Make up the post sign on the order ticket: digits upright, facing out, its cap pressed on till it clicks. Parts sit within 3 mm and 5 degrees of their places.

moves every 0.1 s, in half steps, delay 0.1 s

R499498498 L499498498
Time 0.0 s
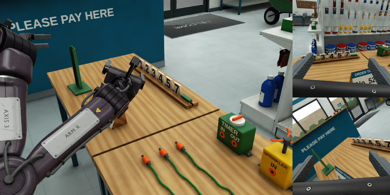C529 R475595466499507600590544498110e428596337 L385589540598507520520505402110e288616466

R499494498 L499494498
R499480498e500482500 L499480498e500482500
R497464499e500464500 L497464499e500464500
R497452499e500456500 L496452498e499456503
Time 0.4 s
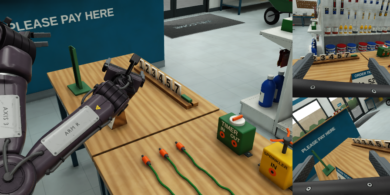C529 R475590466499507600590544498110e429592337 L386584540598507520520505402110e288612467

R496450498e503458501 L496450498e499458505
R499452498e503460501 L499452498e500460504
R499458498e501460502 L500458500e501460502
R499464498e500460500 L499466498e500460496
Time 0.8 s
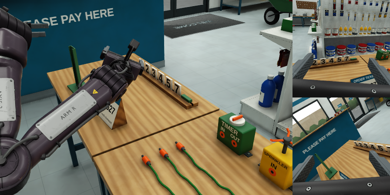C529 R475580466499507600590544497110e429583337 L386574540598507520520505402110e288603468

R497478499e497466499 L497478499e501466490
hold
hold
hold
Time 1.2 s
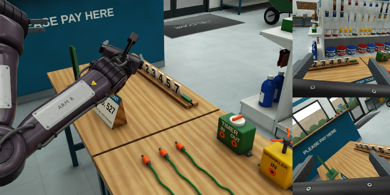C529 R475578466499507600590544497110e428579337 L385571540598507520520505402110e289599466

R499496498
hold
B500500498
B501500491
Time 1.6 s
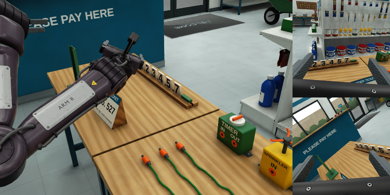C529 R475577465499507600590544497110e428579336 L386571540598507520519505402110e289599467

B502501481
B503502470
B504502460
B506502450
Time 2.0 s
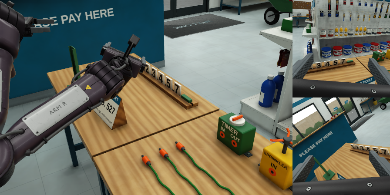C529 R479577457508507599589544490110e421579332 L396571539599507511511505401110e293599474

B507502443
B507503436
B507503431
B508503427
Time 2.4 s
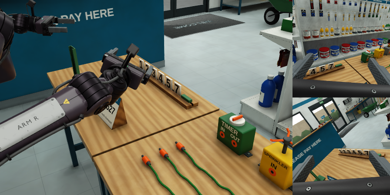C529 R486577436527507596586544472110e405579325 L421571533599507492491505400110e307599489

B509503424
B509503423
B508503424
B508503425
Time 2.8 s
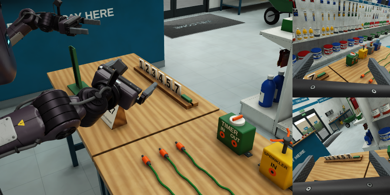C529 R488577410549507587577544453110e383579321 L448571519595507469468505405110e327599503

B508503428
B507503434
B506502441
B506502448
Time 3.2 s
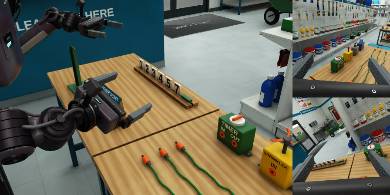C529 R485577386566507575565544438110e364579321 L468571502586507450449505414110e346599511

B505502456
B504502465
B502501475
B501500486
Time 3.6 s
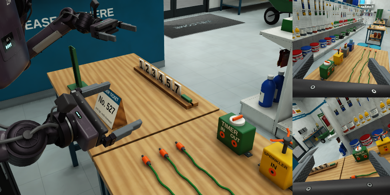C529 R481577374574507567558544431110e354579323 L477571491580507440440505420110e357599514

hold
hold
hold
hold
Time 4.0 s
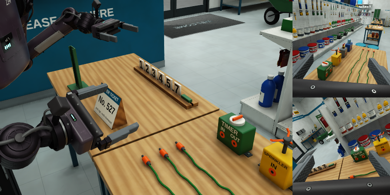C529 R480577373574507566557544431110e353579323 L477571490579507440439505421110e358599514

hold
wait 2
E505500
E524498
E555495
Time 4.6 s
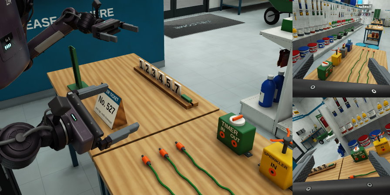C529 R481577373574507566557544431110e353579323 L478571490579507440439505421110e358599514

E589491
E616489
E629488
E628488
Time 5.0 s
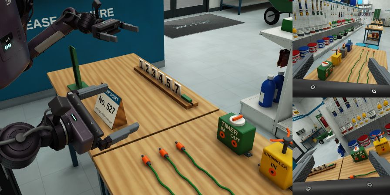C529 R481577373574507566557544431110e353579323 L478571490579507440439505421110e358599514

E612489
E583492
hold
hold
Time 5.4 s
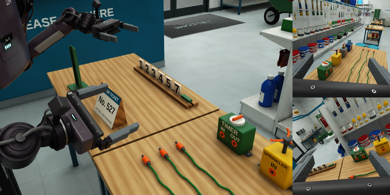C529 R481577373574507566557544431110e353579323 L478571490579507440439505421110e358599514

hold
hold
hold
hold
hold
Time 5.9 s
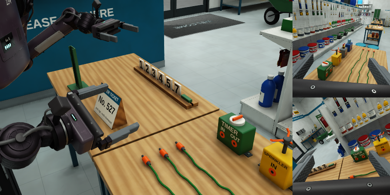C529 R481577373574507566557544431110e353579323 L478571490579507440439505421110e358599514

L507510510501496502460
L518524522500492504460
L527536531499488507460
L534544541500484509500
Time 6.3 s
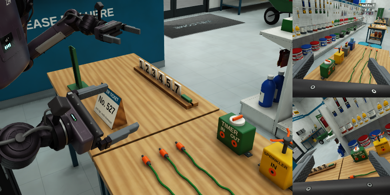C529 R481577373574507566557544431110e353579323 L482576494582510444444503417094e359599514

L540550547500478513474
L543556550499474516500
L543556550500472518500
L540552549500470518500
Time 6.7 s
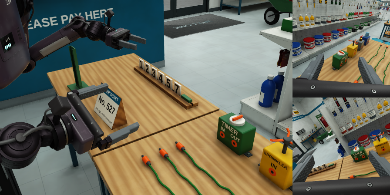C529 R481577373574507566557544431110e353579323 L492588505589520460460497409068e362600514

L538552548500470518500e521512485
L534550545502470517500e523514484
L533548544502470517500e524512486
L533546544500470518500
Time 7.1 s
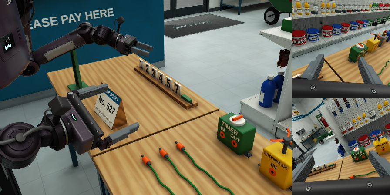C529 R481577373574507566557544431110e353579323 L500600515593532481482494402068e367603511

L533546544500470518500
L532548545500472518500
L531548543499472516500
L531546543499470516500e538510487
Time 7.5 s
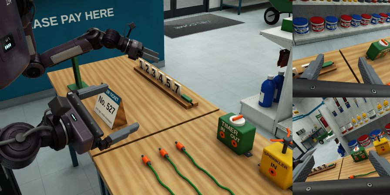C529 R481577373574507566557544431110e353579323 L508611525589545501505492400068e374605510

L532548545502470517500e545508491
L534550545502472517500e546502506
L535552547500472518500e548490532
L536556553500470518500e555484537
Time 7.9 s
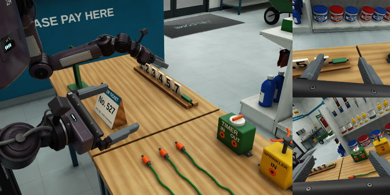C529 R481577373574507566557544431110e353579323 L516623535580556520528495404068e384605512

L538558557501472515500e562486525
L540558552501474515500
L536552545501482511500e561480523
L531542538501488506500e550478524
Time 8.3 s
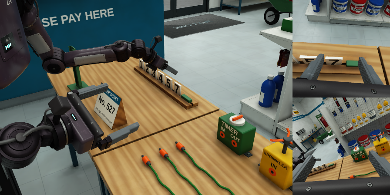C529 R481577373575507566557544431110e353579323 L525636546568565534545500411068e398601517

L523532531
L517522520
L509512509
hold
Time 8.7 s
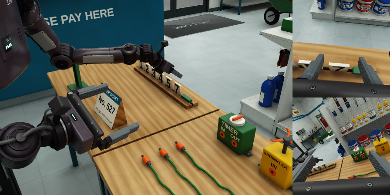C529 R481577373574507566557544431110e352579324 L530641552566565536548500412068e404599518

hold
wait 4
L496498500
L496496500
hold
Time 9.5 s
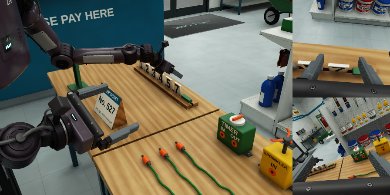C529 R481577373574507566557544431110e353579323 L529641551566565536548500412068e403599518

hold
hold
L499514503
L501530506
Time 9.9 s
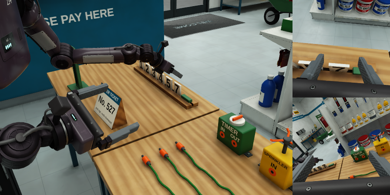C529 R481577373574507566557544431110e353579323 L529643552566565536548500412068e403599518

L504542507
L505546506
L504544504
L504540503
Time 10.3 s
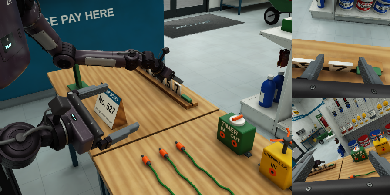C529 R481577373574507566557544431110e353579323 L531653553566565536548500412068e407598517

L504532503e519500488
L501522502e514500488
L498510501
hold
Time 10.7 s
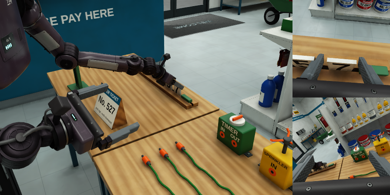C529 R481577373574507566557544431110e353579323 L532658554567565536548500412068e409598516

hold
hold
L498498501500502500460
L500498500500502500460
L498498501500500500460
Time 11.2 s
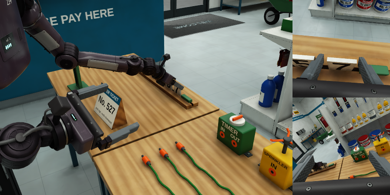C529 R481577373574507566557544431110e353579323 L531658554567565536547500412068e409598516

hold
hold
L497498499500500500460
L497498499500500500490
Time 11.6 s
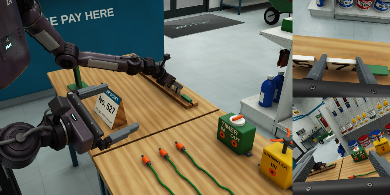C529 R481577373574507566557544431110e353579323 L532658554567566536547500412055e409598516

L498498501500500500490
L498488501500500500490
L498470501
L494452501
L487436502
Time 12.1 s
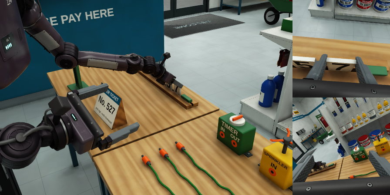C529 R481577373574507566557544431110e353579323 L531654554566566536547500412055e407598518

L470430506e465506511
L446430514e445510510
L426434517e430508513
L416440520500498500500e427506510
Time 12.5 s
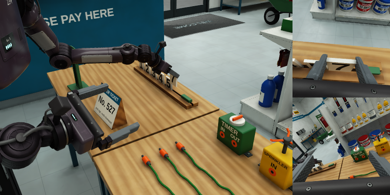C529 R481577373574507566557544431110e352579323 L523639556567566536547500412055e395600520

L412446522e427506501
L411452523500498500500e428506494
L408456522e430504486
L406458523500498500500e434504480
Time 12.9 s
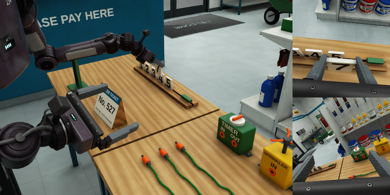C529 R481577374574507566557544431110e353579323 L503628560566566537548500412055e378601519

L404458524500496500500e440504474
L404460524e448506468
L404462524499496498500e454504467
L404464524e460502469
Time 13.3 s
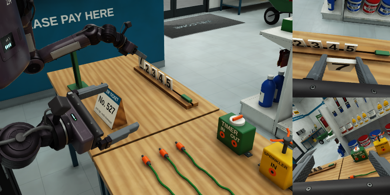C529 R481577373574507566557544431110e353579323 L483618566566565538550501413055e366602513

L404464524498498501500e465498475
L402464523498496501500e467494483
L402464523e464492491
L404464524498498501500e463488498
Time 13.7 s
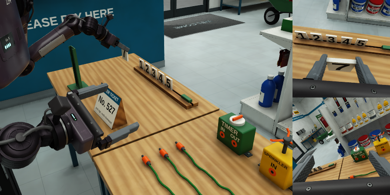C529 R481577373574507566557544431110e353579323 L461610571565565540552500415055e357601508

L404464524498496501500e455478500
L403464525e428458507
L402464523499498498500e408440508
L402464523499498498500e407434498
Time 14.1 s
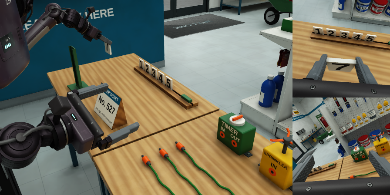C529 R481577373574507566557544431110e353579323 L440602576564565541554500416055e342592509

L402466523500498500500e425440484
L403470525500498500500e448460473
L403478525500498500500
L404486524500498500500
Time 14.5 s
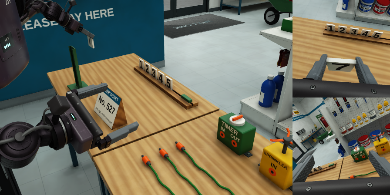C529 R480577373574507566558544431110e353579323 L418595582563565542555500416055e329582504

L412494522
L424502518
L440508515
L456512511
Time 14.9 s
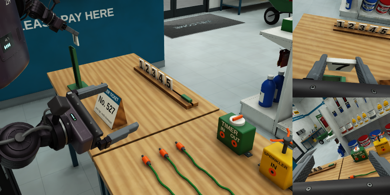C529 R480577373574507566558544431110e353579323 L400594586563565542555500417055e325579498

L474510506
hold
hold
hold
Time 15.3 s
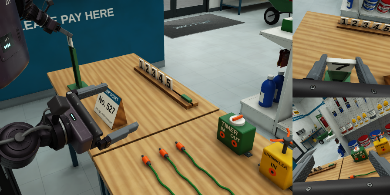C529 R480577373574507566557544431110e353579323 L395596587563565542555500417055e324579497

hold
hold
hold
L502500499
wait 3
L500500500
L502504504500502500500
L504508503
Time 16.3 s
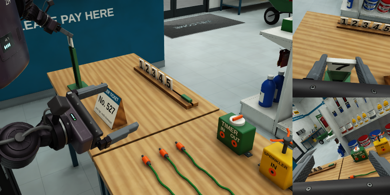C529 R480577373574507566557544431110e353579323 L396596587563565542555500416055e325579497

L503510501
L500512500
L499512498
L502512499
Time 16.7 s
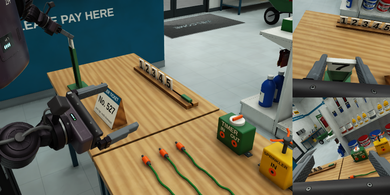C529 R480577373574507566558544431110e353579323 L396599587563565541555500416055e325580496

L500510500
L500510500
L500512500
L500510500
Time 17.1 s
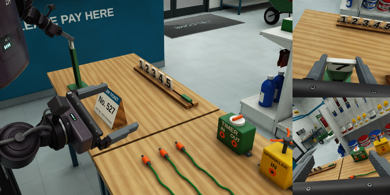C529 R480577373574507566557544431110e353579323 L396601587563565541555500416055e326580495

L500510500
L500510500e508510498
L500510500
L500510500
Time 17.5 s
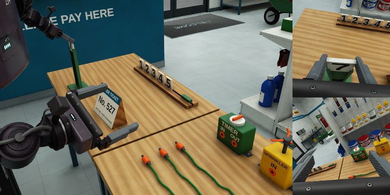C529 R480577373574507566557544431110e353579323 L396604587563565541555500416055e326582495

L500510500
L502510499
L502512499
L500512500
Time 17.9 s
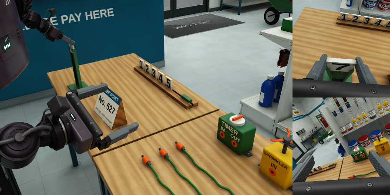C529 R480577373574507566558544431110e353579323 L396606587563565541555500416055e327583494

L500510500
L500508500
hold
hold
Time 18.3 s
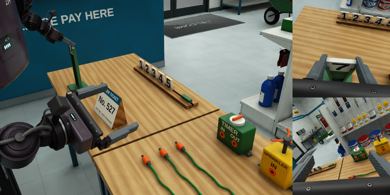C529 R480577373574507566557544431110e353579323 L396608587563565541555500416055e328583493

hold
L500500500500500500514
hold
hold
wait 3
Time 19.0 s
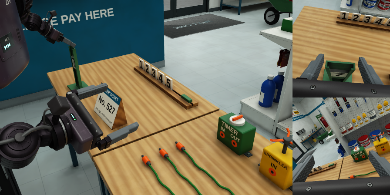C529 R480577373574507566557544431110e353579323 L396608588563565541555500416069e328583493

L507498501
L522496509
L541496515
L558498522
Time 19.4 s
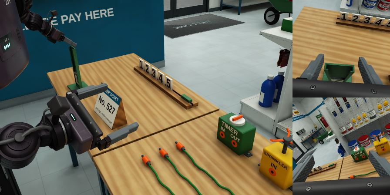C529 R480577373574507566558544431110e353579323 L400608589563565541555500416069e329584497

L573504528
L586512533500502500500e537516560
L591522534e546520560
L593532534500502500500
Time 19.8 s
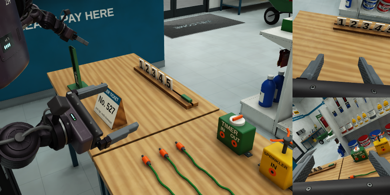C529 R480577373574507566557544431110e353579323 L417610595564565541554500416069e336587509

L593538534502502499500
L592540532502502499500
L590542531502504499500
L590542533e561510545
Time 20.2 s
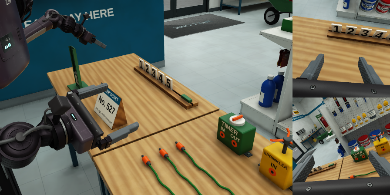C529 R481577374574507566557544431110e353579323 L438619603565565540552500415069e347589521

L590542533499502498500e566510543
L590542531499504498500e568504542
L590544531502504499500
L588544532
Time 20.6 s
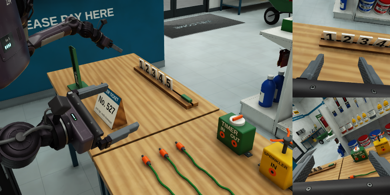C529 R481577374574507566557544431110e353579323 L459629611566565537550499413069e363590531

L587544530502502499500
L584546529e590492531
L579546527501502497500e592490523
L569540521e586486519
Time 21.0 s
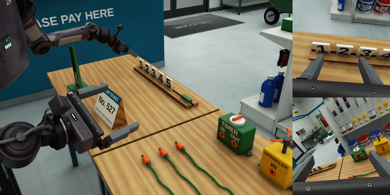C529 R481577374575507566557544431110e353579323 L478639618567565537548500412069e382588538

L554534518e576482513
L539528511e564482510
L525518505e545484509
L509508500500500500500
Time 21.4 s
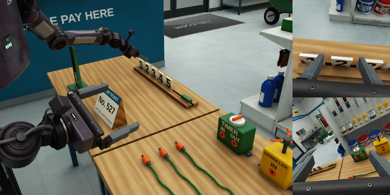C529 R481577374574507566557544431110e353579323 L489647622567564537548500412069e395584541

L499500498
hold
hold
hold
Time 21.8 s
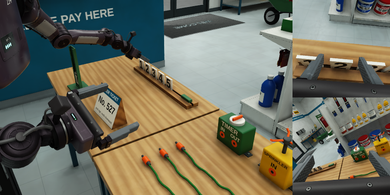C529 R481577374574507566557544431110e353579323 L490648622567564537548500412069e396583541

hold
hold
L497496495
L496494496
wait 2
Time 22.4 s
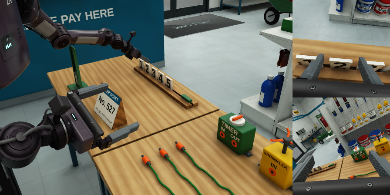C529 R481577374574507566557544431110e353579323 L490647622567564537548500412069e395584541

hold
hold
Le495490512
Le489480519
Le490478521
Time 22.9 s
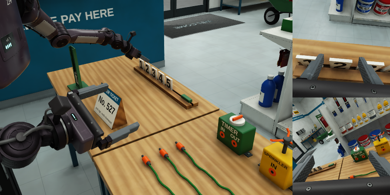C529 R481577374574507566557544431110e353579323 L490647622567564537548500412069e394582543

Le492476520
Le494476519
Le496476518
Le497476517
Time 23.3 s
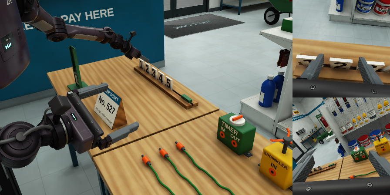C529 R481577374574507566557544431110e353579323 L490647622567564537548500412069e392576547

Le499476516
Le501476515
Le503478514
L499496498e504478512
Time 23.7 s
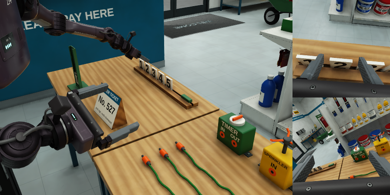C529 R481577374574507566557544431110e353579323 L490647622567564537548500412069e391571551

Le505478511
Le507478510
Le507478510
Le509480509
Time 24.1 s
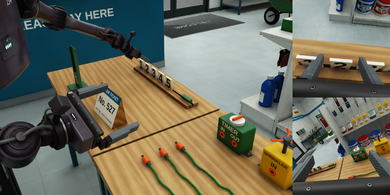C529 R481577374574507566557544431110e353579323 L490647622567564537548500412069e392566553

Le510482506
Le510482506
L500504500
L505518502500502500500
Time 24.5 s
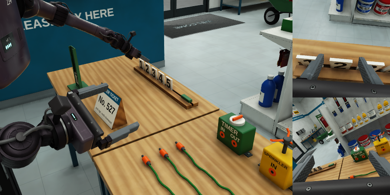C529 R481577374574507566557544431110e353579323 L490648622567564537548500412069e394563554

L510530502
L513536504
L513536504
L510526502
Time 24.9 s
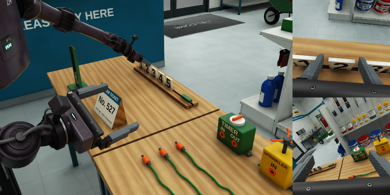C529 R481577374574507566557544431110e353579323 L493656624568564536547500412069e405571548

L504514500
hold
hold
hold
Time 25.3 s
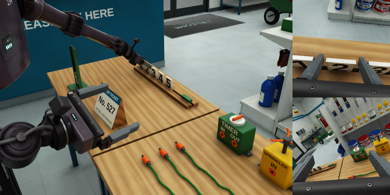C529 R481577374574507566557544431110e353579323 L494658624568564536547500412069e411573544

hold
L499496498500500500460
L498496496500500500460
L498496496502500499460
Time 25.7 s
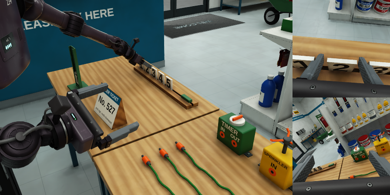C529 R481577374574507566557544431110e353579323 L494658624568564536547500412066e412573544

L496496497502500499460
L498496496500500500490
L496496497500500500490
L498496496500500500490
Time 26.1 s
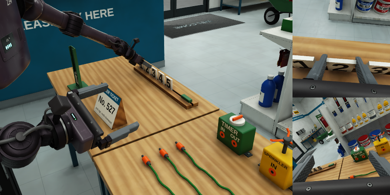C529 R481577374574507566557544431110e353579323 L494658624568564536547500412055e411573544

L497480499
L496462497
L489442496
L483428493e434438547
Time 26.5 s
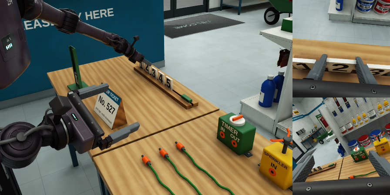C529 R481577374574507566557544431110e353579323 L493651624567564537547500412055e401567551

L461420486
L443420475
L432424467499500498500
L427430465
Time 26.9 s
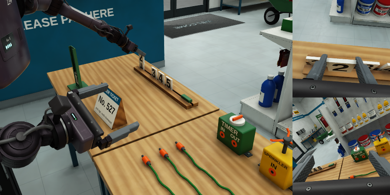C529 R480577374574507566558544431110e353579323 L482634620567564537548500412055e386543560

L421438464500500500500
L417440464500498500500
L413442466e496392479
L410444469499496498500
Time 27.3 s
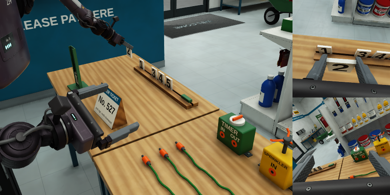C529 R481577374574507566557544431110e353579323 L464621612567564538549500413055e385514558

L410446469
L409446467500498500500
L409446467500498500500
L411448466500498500500
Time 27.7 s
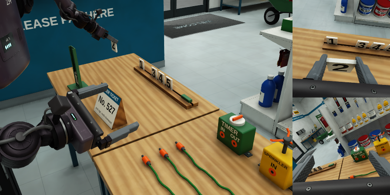C529 R481577374574507566557544431110e353579323 L444610606566564540552500414055e383497550

L411450466500498500500
L411452466500498500500
L409456466500498500500
L406460465
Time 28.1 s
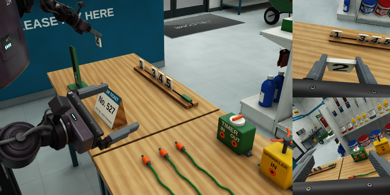C529 R481577374574507566557544431110e353579323 L425599598564565541554500416055e381485542

L406468465499498498500
L407478466
L418490470
L431498474
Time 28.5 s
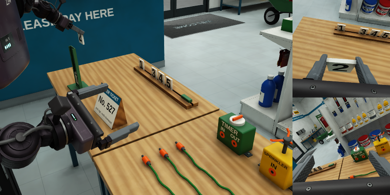C529 R481577373574507566557544431110e353579323 L405594591564564542555499416055e377482538

L447508480
L461510486
L479506490
L493502495
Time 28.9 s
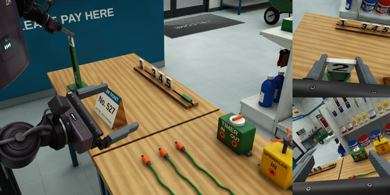C529 R480577374574507566557544431110e353579323 L396596588565564541555499416055e374484540

L499500498
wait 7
L498500501
L498504501503500501500
L497508499
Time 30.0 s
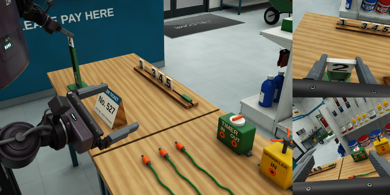C529 R481577374574507566557544431110e353579323 L396596588564564542555500416055e374485540

L499508498
L499508498
L499510498
L499510498
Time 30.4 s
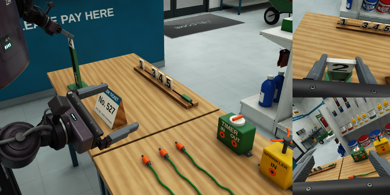C529 R480577374574507566557544431110e353579323 L396598588564564542554500416055e374486542

L500510500
L497510499
L497510499
L499510498
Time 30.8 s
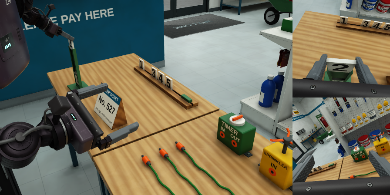C529 R480577374574507566557544431110e353579323 L396601588564564542555500416055e373488543

L499510498
L499510498
L497510499
L497510499
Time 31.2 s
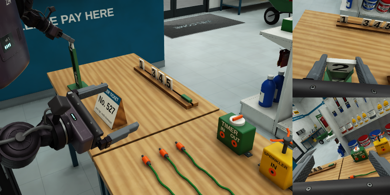C529 R480577374574507566557544431110e353579323 L396604588564564542555500416055e373490545

L499510498
L499510498
L499508498
L499508498
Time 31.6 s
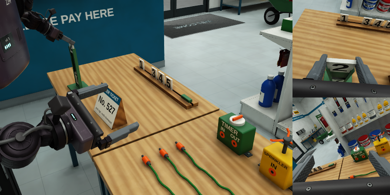C529 R480577374574507566557544431110e353579323 L396606588564564542555500416055e372492546

L499510498
L499508498
hold
hold
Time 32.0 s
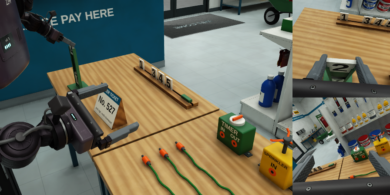C529 R480577374574507566557544431110e353579323 L396608588564564542555500416055e372494547

L499498498500500500514
hold
hold
hold
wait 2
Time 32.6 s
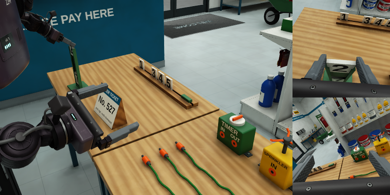C529 R480577374574507566557544431110e353579323 L396608588564564542554500416069e372494547

hold
L513498498
L531496495
L551494490
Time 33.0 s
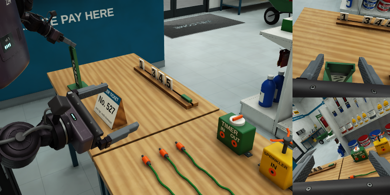C529 R480577374574507566557544431110e353579323 L398608588564564542554500416069e373493547

L567496486
L582504485
L595510483
L599518483500502500500
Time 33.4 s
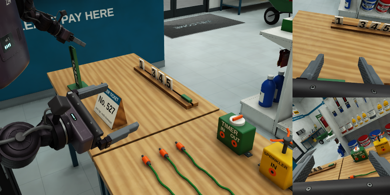C529 R481577373574507566557544431110e353579323 L415609585564564542555500416069e375491545

L599526483
L597530484500502500500
L597530484500502500500
L597530483500502500500
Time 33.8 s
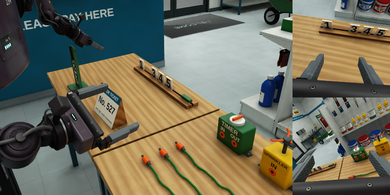C529 R481577374574507566557544431110e353579323 L437615582565564541553500415069e376497550

L597530483498502501500
L597532483498504501500
L597532483
L597530483500502500500
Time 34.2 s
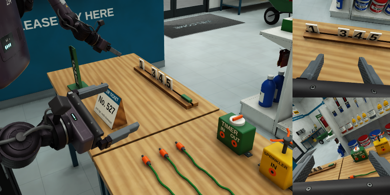C529 R481577374574507566557544431110e353579323 L460622578565565539551500414069e379511556

L597530483500504500500
L595532483
L597534483500502500500
L597534483
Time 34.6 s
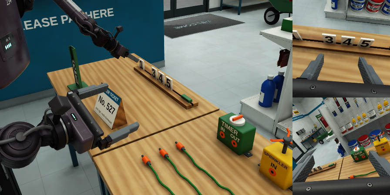C529 R481577374574507566557544431110e353579323 L482630575566565538550500413069e384532560

L595534483500502500500
L592536483
L588538483500502500500
L578536485500502500500
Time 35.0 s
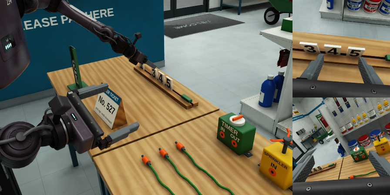C529 R481577374574507566557544431110e353579323 L504639572566565537549500413069e393556557

L565534487500502500500
L549526491
L532520493
L516512496
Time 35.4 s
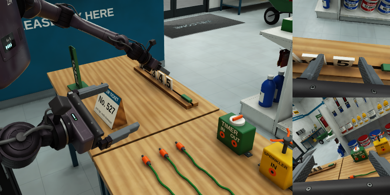C529 R481577374574507566557544431110e353579323 L517646570566566536548500412069e402567551

L504504498
hold
hold
hold
L503512501
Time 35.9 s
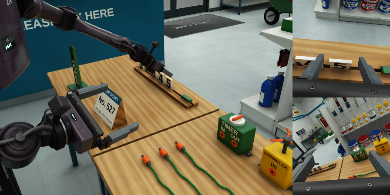C529 R481577374574507566557544431110e353579323 L519648569566566536548500412069e403567550

L507526505
L509534504
L509534504
L508530503
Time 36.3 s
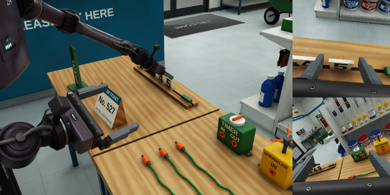C529 R481577374574507566557544431110e353579323 L521654571566566536548500412069e407572546

L505520502
L501508502
hold
L497498499
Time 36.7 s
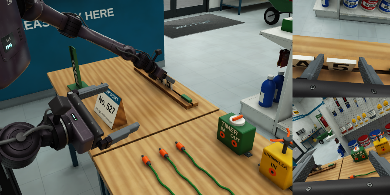C529 R481577374574507566557544431110e353579323 L522658571567565536548500412069e409574544

hold
L497498499500502500460
L497498499500502500460
L497498499500500500460
L499498498500500500460
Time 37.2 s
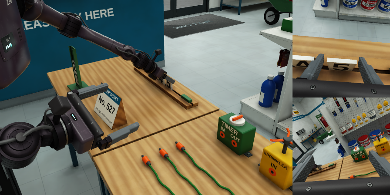C529 R481577374574507566557544431110e353579323 L522658571567566535547500412059e409574544

L499498498500500500460
L497498499500500500490
L497494499500500500490
L497480499500500500490
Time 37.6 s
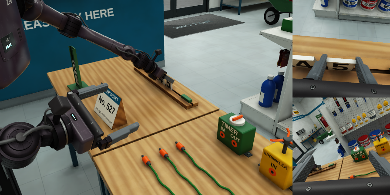C529 R481577374574507566557544431110e353579323 L522658571567566535547500412055e409574544

L497460499
L491444500
L480432501
L460426505
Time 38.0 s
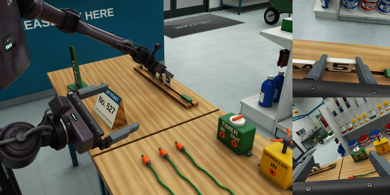C529 R481577374574507566557544431110e353579323 L520647571567566535547500412055e404567550

L437428507
L420434509500498500500
L413440510
L412444511
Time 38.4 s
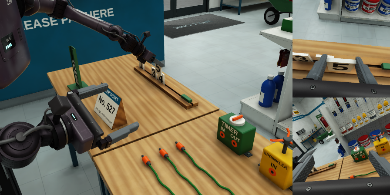C529 R480577374574507566558544431110e353579323 L504632574566566536548500412055e391549559

L409448510500498500500
L406452509
L405454512500498500500e462388492
L403454513500496500500e462396483
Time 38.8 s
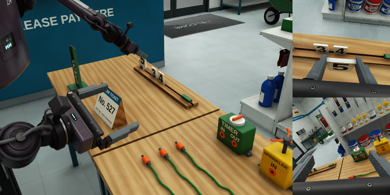C529 R481577374574507566557544431110e353579323 L484622576566566537549500413055e381524560

L403456513
L403456513500498500500
L403458511500496500500
L403458511
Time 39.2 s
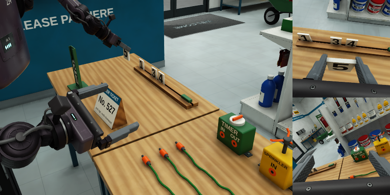C529 R481577374574507566557544431110e353579323 L462612579565566539551500414055e374502552

L403458513500498500500
L405456512500498500500
L404458510501496497500
L403460511
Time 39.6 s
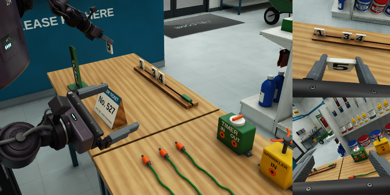C529 R481577374574507566557544431110e353579323 L441603582564565540553500415055e369488542

L402462514500498500500
L402466514
L401472512500498500500
L400480510e512480483
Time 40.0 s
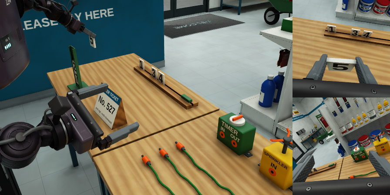C529 R481577374574507566557544431110e353579323 L422596585564565541554500416055e365481534

L404486510e540490504
L416496511e544506520
L431504510e538520530
L448508508e527524531
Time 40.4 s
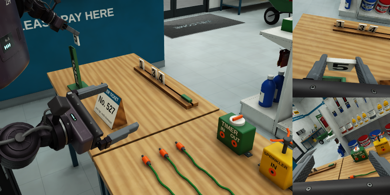C529 R481577373574507566557544431110e353579323 L401594587563566541555500416055e373480536

L464510505e507520523
L480506501
hold
hold
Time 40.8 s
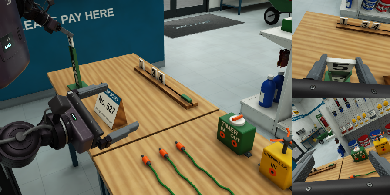C529 R480577374574507566557544431110e353579323 L396596588563565541555500416055e374483539

hold
hold
hold
L497500499
L498504496
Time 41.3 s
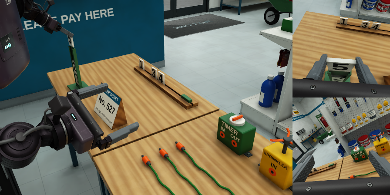C529 R481577374574507566557544431110e353579323 L396596588563565541555500416055e374483539

L498506496
L499508498
L499510498
L499510498
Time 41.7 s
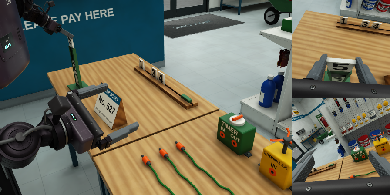C529 R481577374574507566557544431110e353579323 L396598588564565541555500416055e373485540

L499510498
L499510498
L499510498
L497510499
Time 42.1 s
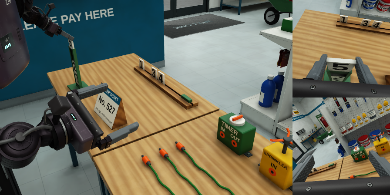C529 R480577374574507566557544431110e353579323 L396600587563565541555500416055e373486542

L499510498
L499510498
L499508498
L499508498
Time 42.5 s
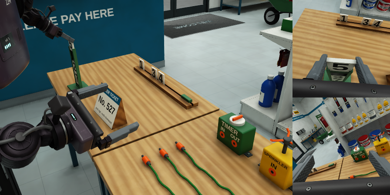C529 R480577374574507566557544431110e353579323 L396603587563565541555500416055e372488543

L499510498
L499510498
L499510498
L500510500
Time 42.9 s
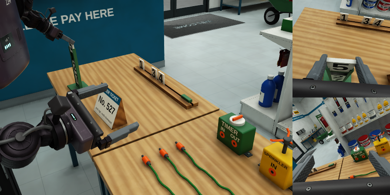C529 R480577374574507566557544431110e353579323 L396605587563565541555500416055e372490545

L500510500
L499508498
L499508498
L499506498
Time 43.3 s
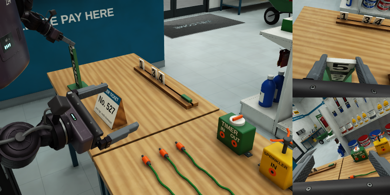C529 R480577374574507566557544431110e353579323 L396608587563565541555500416055e371493546

hold
hold
L499498498500500500522
hold
hold
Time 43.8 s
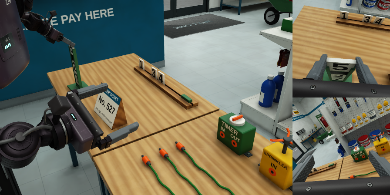C529 R480577374574507566557544431110e353579323 L396608587563566541555500416057e371493546

hold
hold
hold
L501498497
L514496493
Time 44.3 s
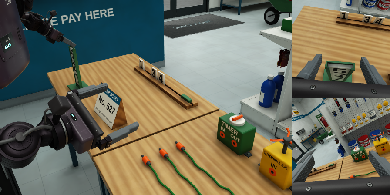C529 R480577374574507566557544431110e353579323 L396608587563565541555500416077e371493546

L531494486
L549496477
L563498470
L579504465
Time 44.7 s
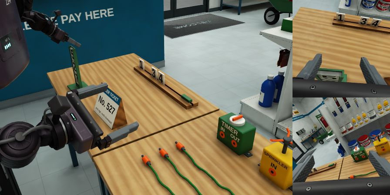C529 R480577374574507566557544431110e353579323 L407608583563565541555500416077e373490544

L588512462
L592522460
L594528459501502497500
L594530459
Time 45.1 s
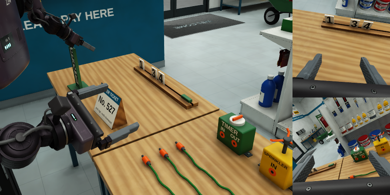C529 R481577373574507566557544431110e353579323 L425611576564565541555500416077e374490545

L592532460502502499500
L590532461502502499500
L590532461501502497500
L589532459501502497500
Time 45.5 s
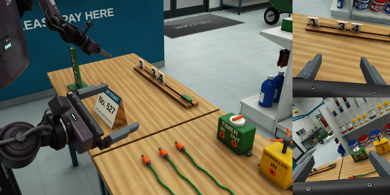C529 R481577374574507566557544431110e353579323 L448620566565564541553500415077e376505554

L591532458501502497500
L592532460501504497500
L590532461501504497500
L589532459501502497500
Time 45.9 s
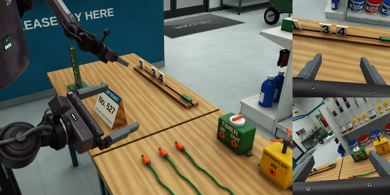C529 R481577374574507566557544431110e353579323 L467627559567562540551500414077e379519559

L591532458501502497500
L591532458501502497500
L589532459501502497500
L589534459502502499500
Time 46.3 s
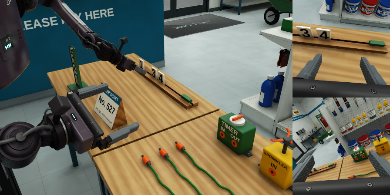C529 R481577374574507566557544431110e353579323 L490636549569561540550500413077e388547559

L590534461501504497500
L590534461e561580465
L587536460501502497500
L587538460
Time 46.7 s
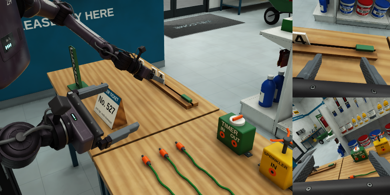C529 R481577374574507566557544431110e353579323 L511644540571559539548500413077e401566551

L582540463502502499500
L571536468
L558534473
L542528481
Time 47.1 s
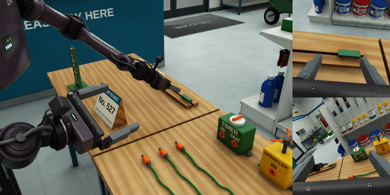C529 R481577373575507566557544431110e353579323 L526652534571559539548500412077e412575542

L528522488
L513512495
hold
hold
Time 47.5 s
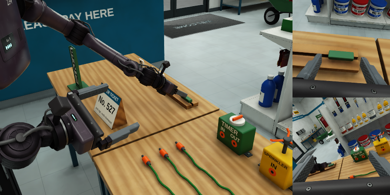C529 R481577373574507566557544431110e352579323 L532656531571559539548500412077e418579535

hold
L497498499
L504504503
L513518507
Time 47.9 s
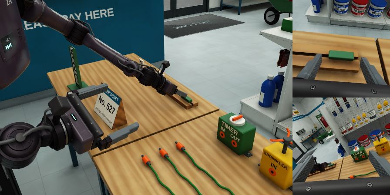C529 R481577373574507566557544431110e352579323 L532657532571559539548500412077e418579535

L522530512
L527536513
L525534514
L519528511500502500500
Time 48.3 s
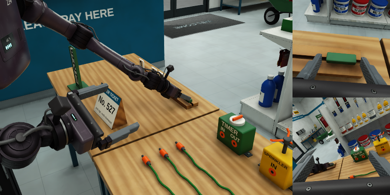C529 R481577373574507566557544431110e353579323 L538665535571559539548500412077e424583527

L511516508
hold
L498498501
hold
hold
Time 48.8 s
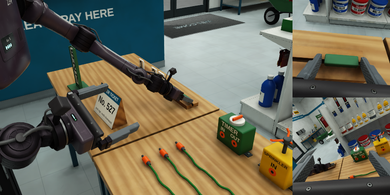C529 R481577373574507566557544431110e352579324 L540667536571559538547500412077e426583524

L497498499500500500460
L497498499500500500460
L496498502500500500460
hold
L498498501500500500460
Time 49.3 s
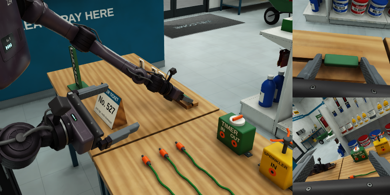C529 R481577373574507566557544431110e352579323 L540667536571559538547500412067e426583524

L497498499500500500490
L497490499500500500490
L498474501502500499490
L496454502
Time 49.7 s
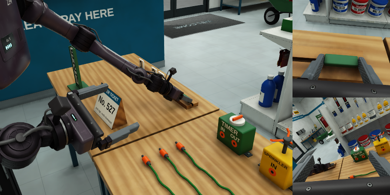C529 R481577373574507566557544431110e352579323 L540666536571559538547500412067e426582526

L488438504499500498500
L471430510
L448430517
L429434524
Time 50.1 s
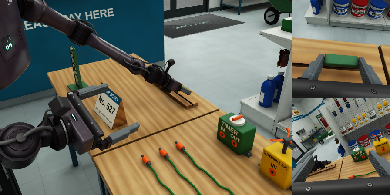C529 R481577373574507566557544431110e352579324 L536652537572558538547500412067e417576539

L417442531
L413450533500498500500
L411454532
L409456533500498500500
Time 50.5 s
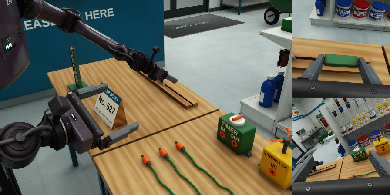C529 R480577374574507566558544431110e353579323 L518640544571558539547500412067e401564552

L407460534
L407462534500498500500
L405464534
L405464534500496500500
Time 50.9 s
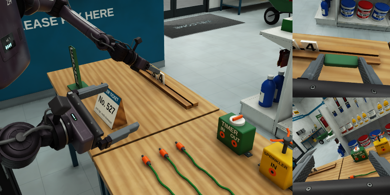C529 R481577374574507566558544431110e353579323 L497631551571558539548500412067e388545560

L405466534
L405466534500498500500
L404466533500498500500
L406464532500496500500
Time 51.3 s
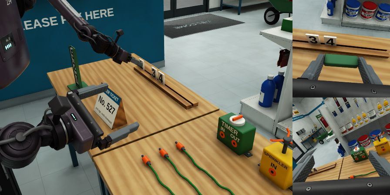C529 R481577374574507566557544431110e353579323 L479624558570559540550500413067e382528560

L407464534
L405466534500498500500
L405466534500498500500e483428471
L405464534
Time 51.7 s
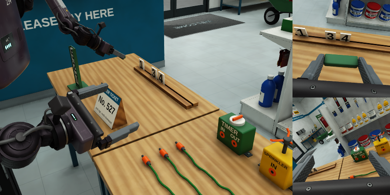C529 R481577374574507566557544431110e353579323 L458617565569559542552500414067e377508555

L407464534502498499500
L406466532502496499500
L404468533
L404472533500498500500
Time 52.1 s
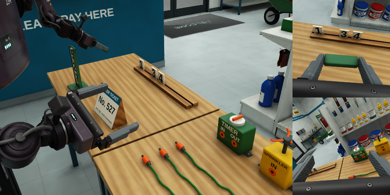C529 R481577374574507566557544431110e353579323 L435608574568559543554500416067e375492547

L403476534
L404480535
L405486534
L412494531
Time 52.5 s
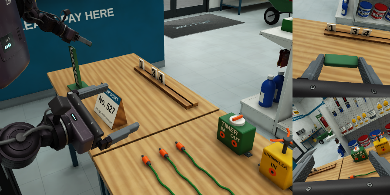C529 R481577373574507566557544431110e353579323 L414603582568559544554500416067e374490545

L426502526
L441508521
L455512514
L472510507
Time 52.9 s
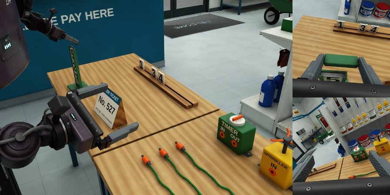C529 R480577374574507566558544431110e353579323 L398604587568559544554500416067e372495548

L487504502
hold
hold
hold
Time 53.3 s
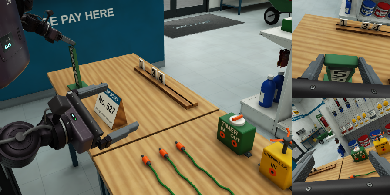C529 R480577374574507566557544431110e353579323 L396605588568559544554500416067e371496548

hold
L499500498
L496504497
L495506494500498500500
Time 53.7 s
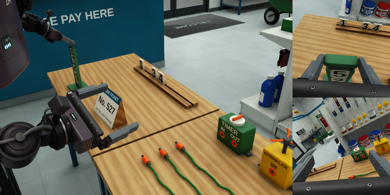C529 R480577374574507566557544431110e353579323 L396606588568559544554500416067e371496549

L495506494
L497508495
L498510496
L499510498
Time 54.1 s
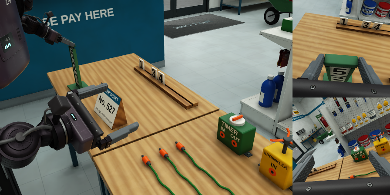C529 R480577374574507566557544431110e353579323 L395608587568559544555500416067e371498550

L499510498
L499512498
L500510500
L500514500
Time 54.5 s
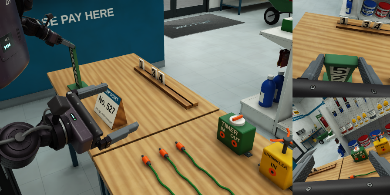C529 R480577373574507566558544431110e353579323 L395609587568558545555500416067e371500551

L500520500
L500524500
L502526499
L501502502498500501500
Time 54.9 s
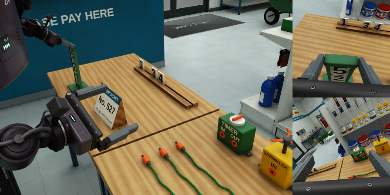C529 R480577373574507566558544431110e353579323 L395610587569557546555501416067e370502552

hold
hold
hold
hold
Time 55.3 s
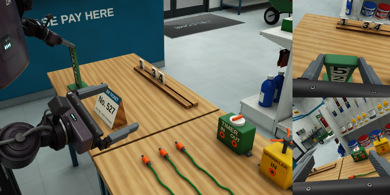C529 R480577373574507566557544431110e353579323 L395610587569557545555500416067e370501551

hold
L502500499497500504500
L502496499
hold
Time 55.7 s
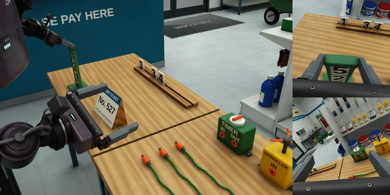C529 R480577374574507566558544431110e353579323 L395610587568558545555500416067e371500551

hold
hold
L499496498500500500524
hold
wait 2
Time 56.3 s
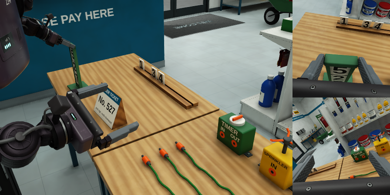C529 R480577374574507566557544431110e353579323 L395610587568558545555500416067e371500551

hold
hold
L496498496
L489490492
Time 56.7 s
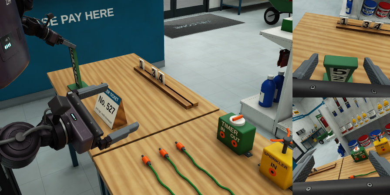C529 R481577374574507566557544431110e353579323 L395609587568558545555500416091e371499550

L483478488
L473468482e493478486
L465464475e475470477
L455462469e459464467
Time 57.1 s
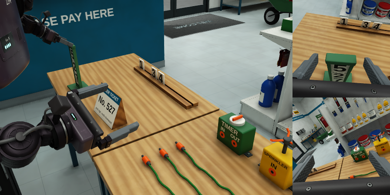C529 R481577374574507566557544431110e353579323 L391604584567559545555500416091e368494547

L449462465e452464459
L452468468e458470461
L459474472e473480473
L469482478e488490486
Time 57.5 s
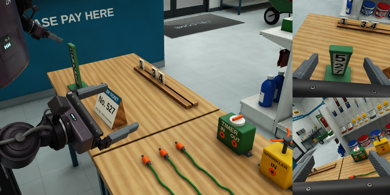C529 R480577373574507566557544431110e353579323 L380596577568558545555500417091e360488539

L477488485
L487492493
hold
hold
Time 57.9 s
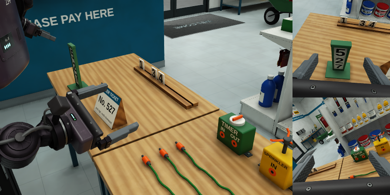C529 R480577374574507566557544431110e353579323 L376594575568559545555500416091e359487538

hold
hold
hold
L502500499
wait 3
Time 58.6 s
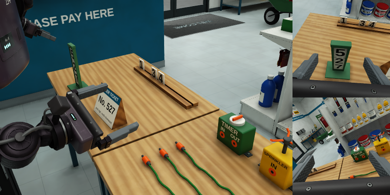C529 R480577374574507566557544431110e353579323 L377594575568559545555500416091e359487538

hold
hold
hold
hold
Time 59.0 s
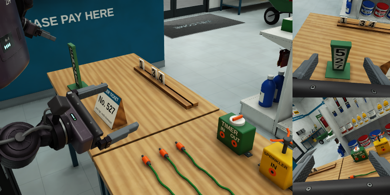C529 R480577374574507566557544431110e353579323 L377594575568559545555500416091e359487538

hold
hold
hold
hold
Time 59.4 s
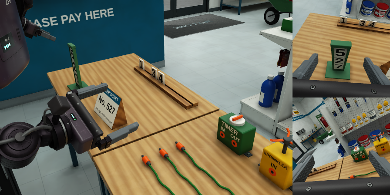C529 R480577374574507566557544431110e353579323 L377594575568559545555500416091e359487538

done
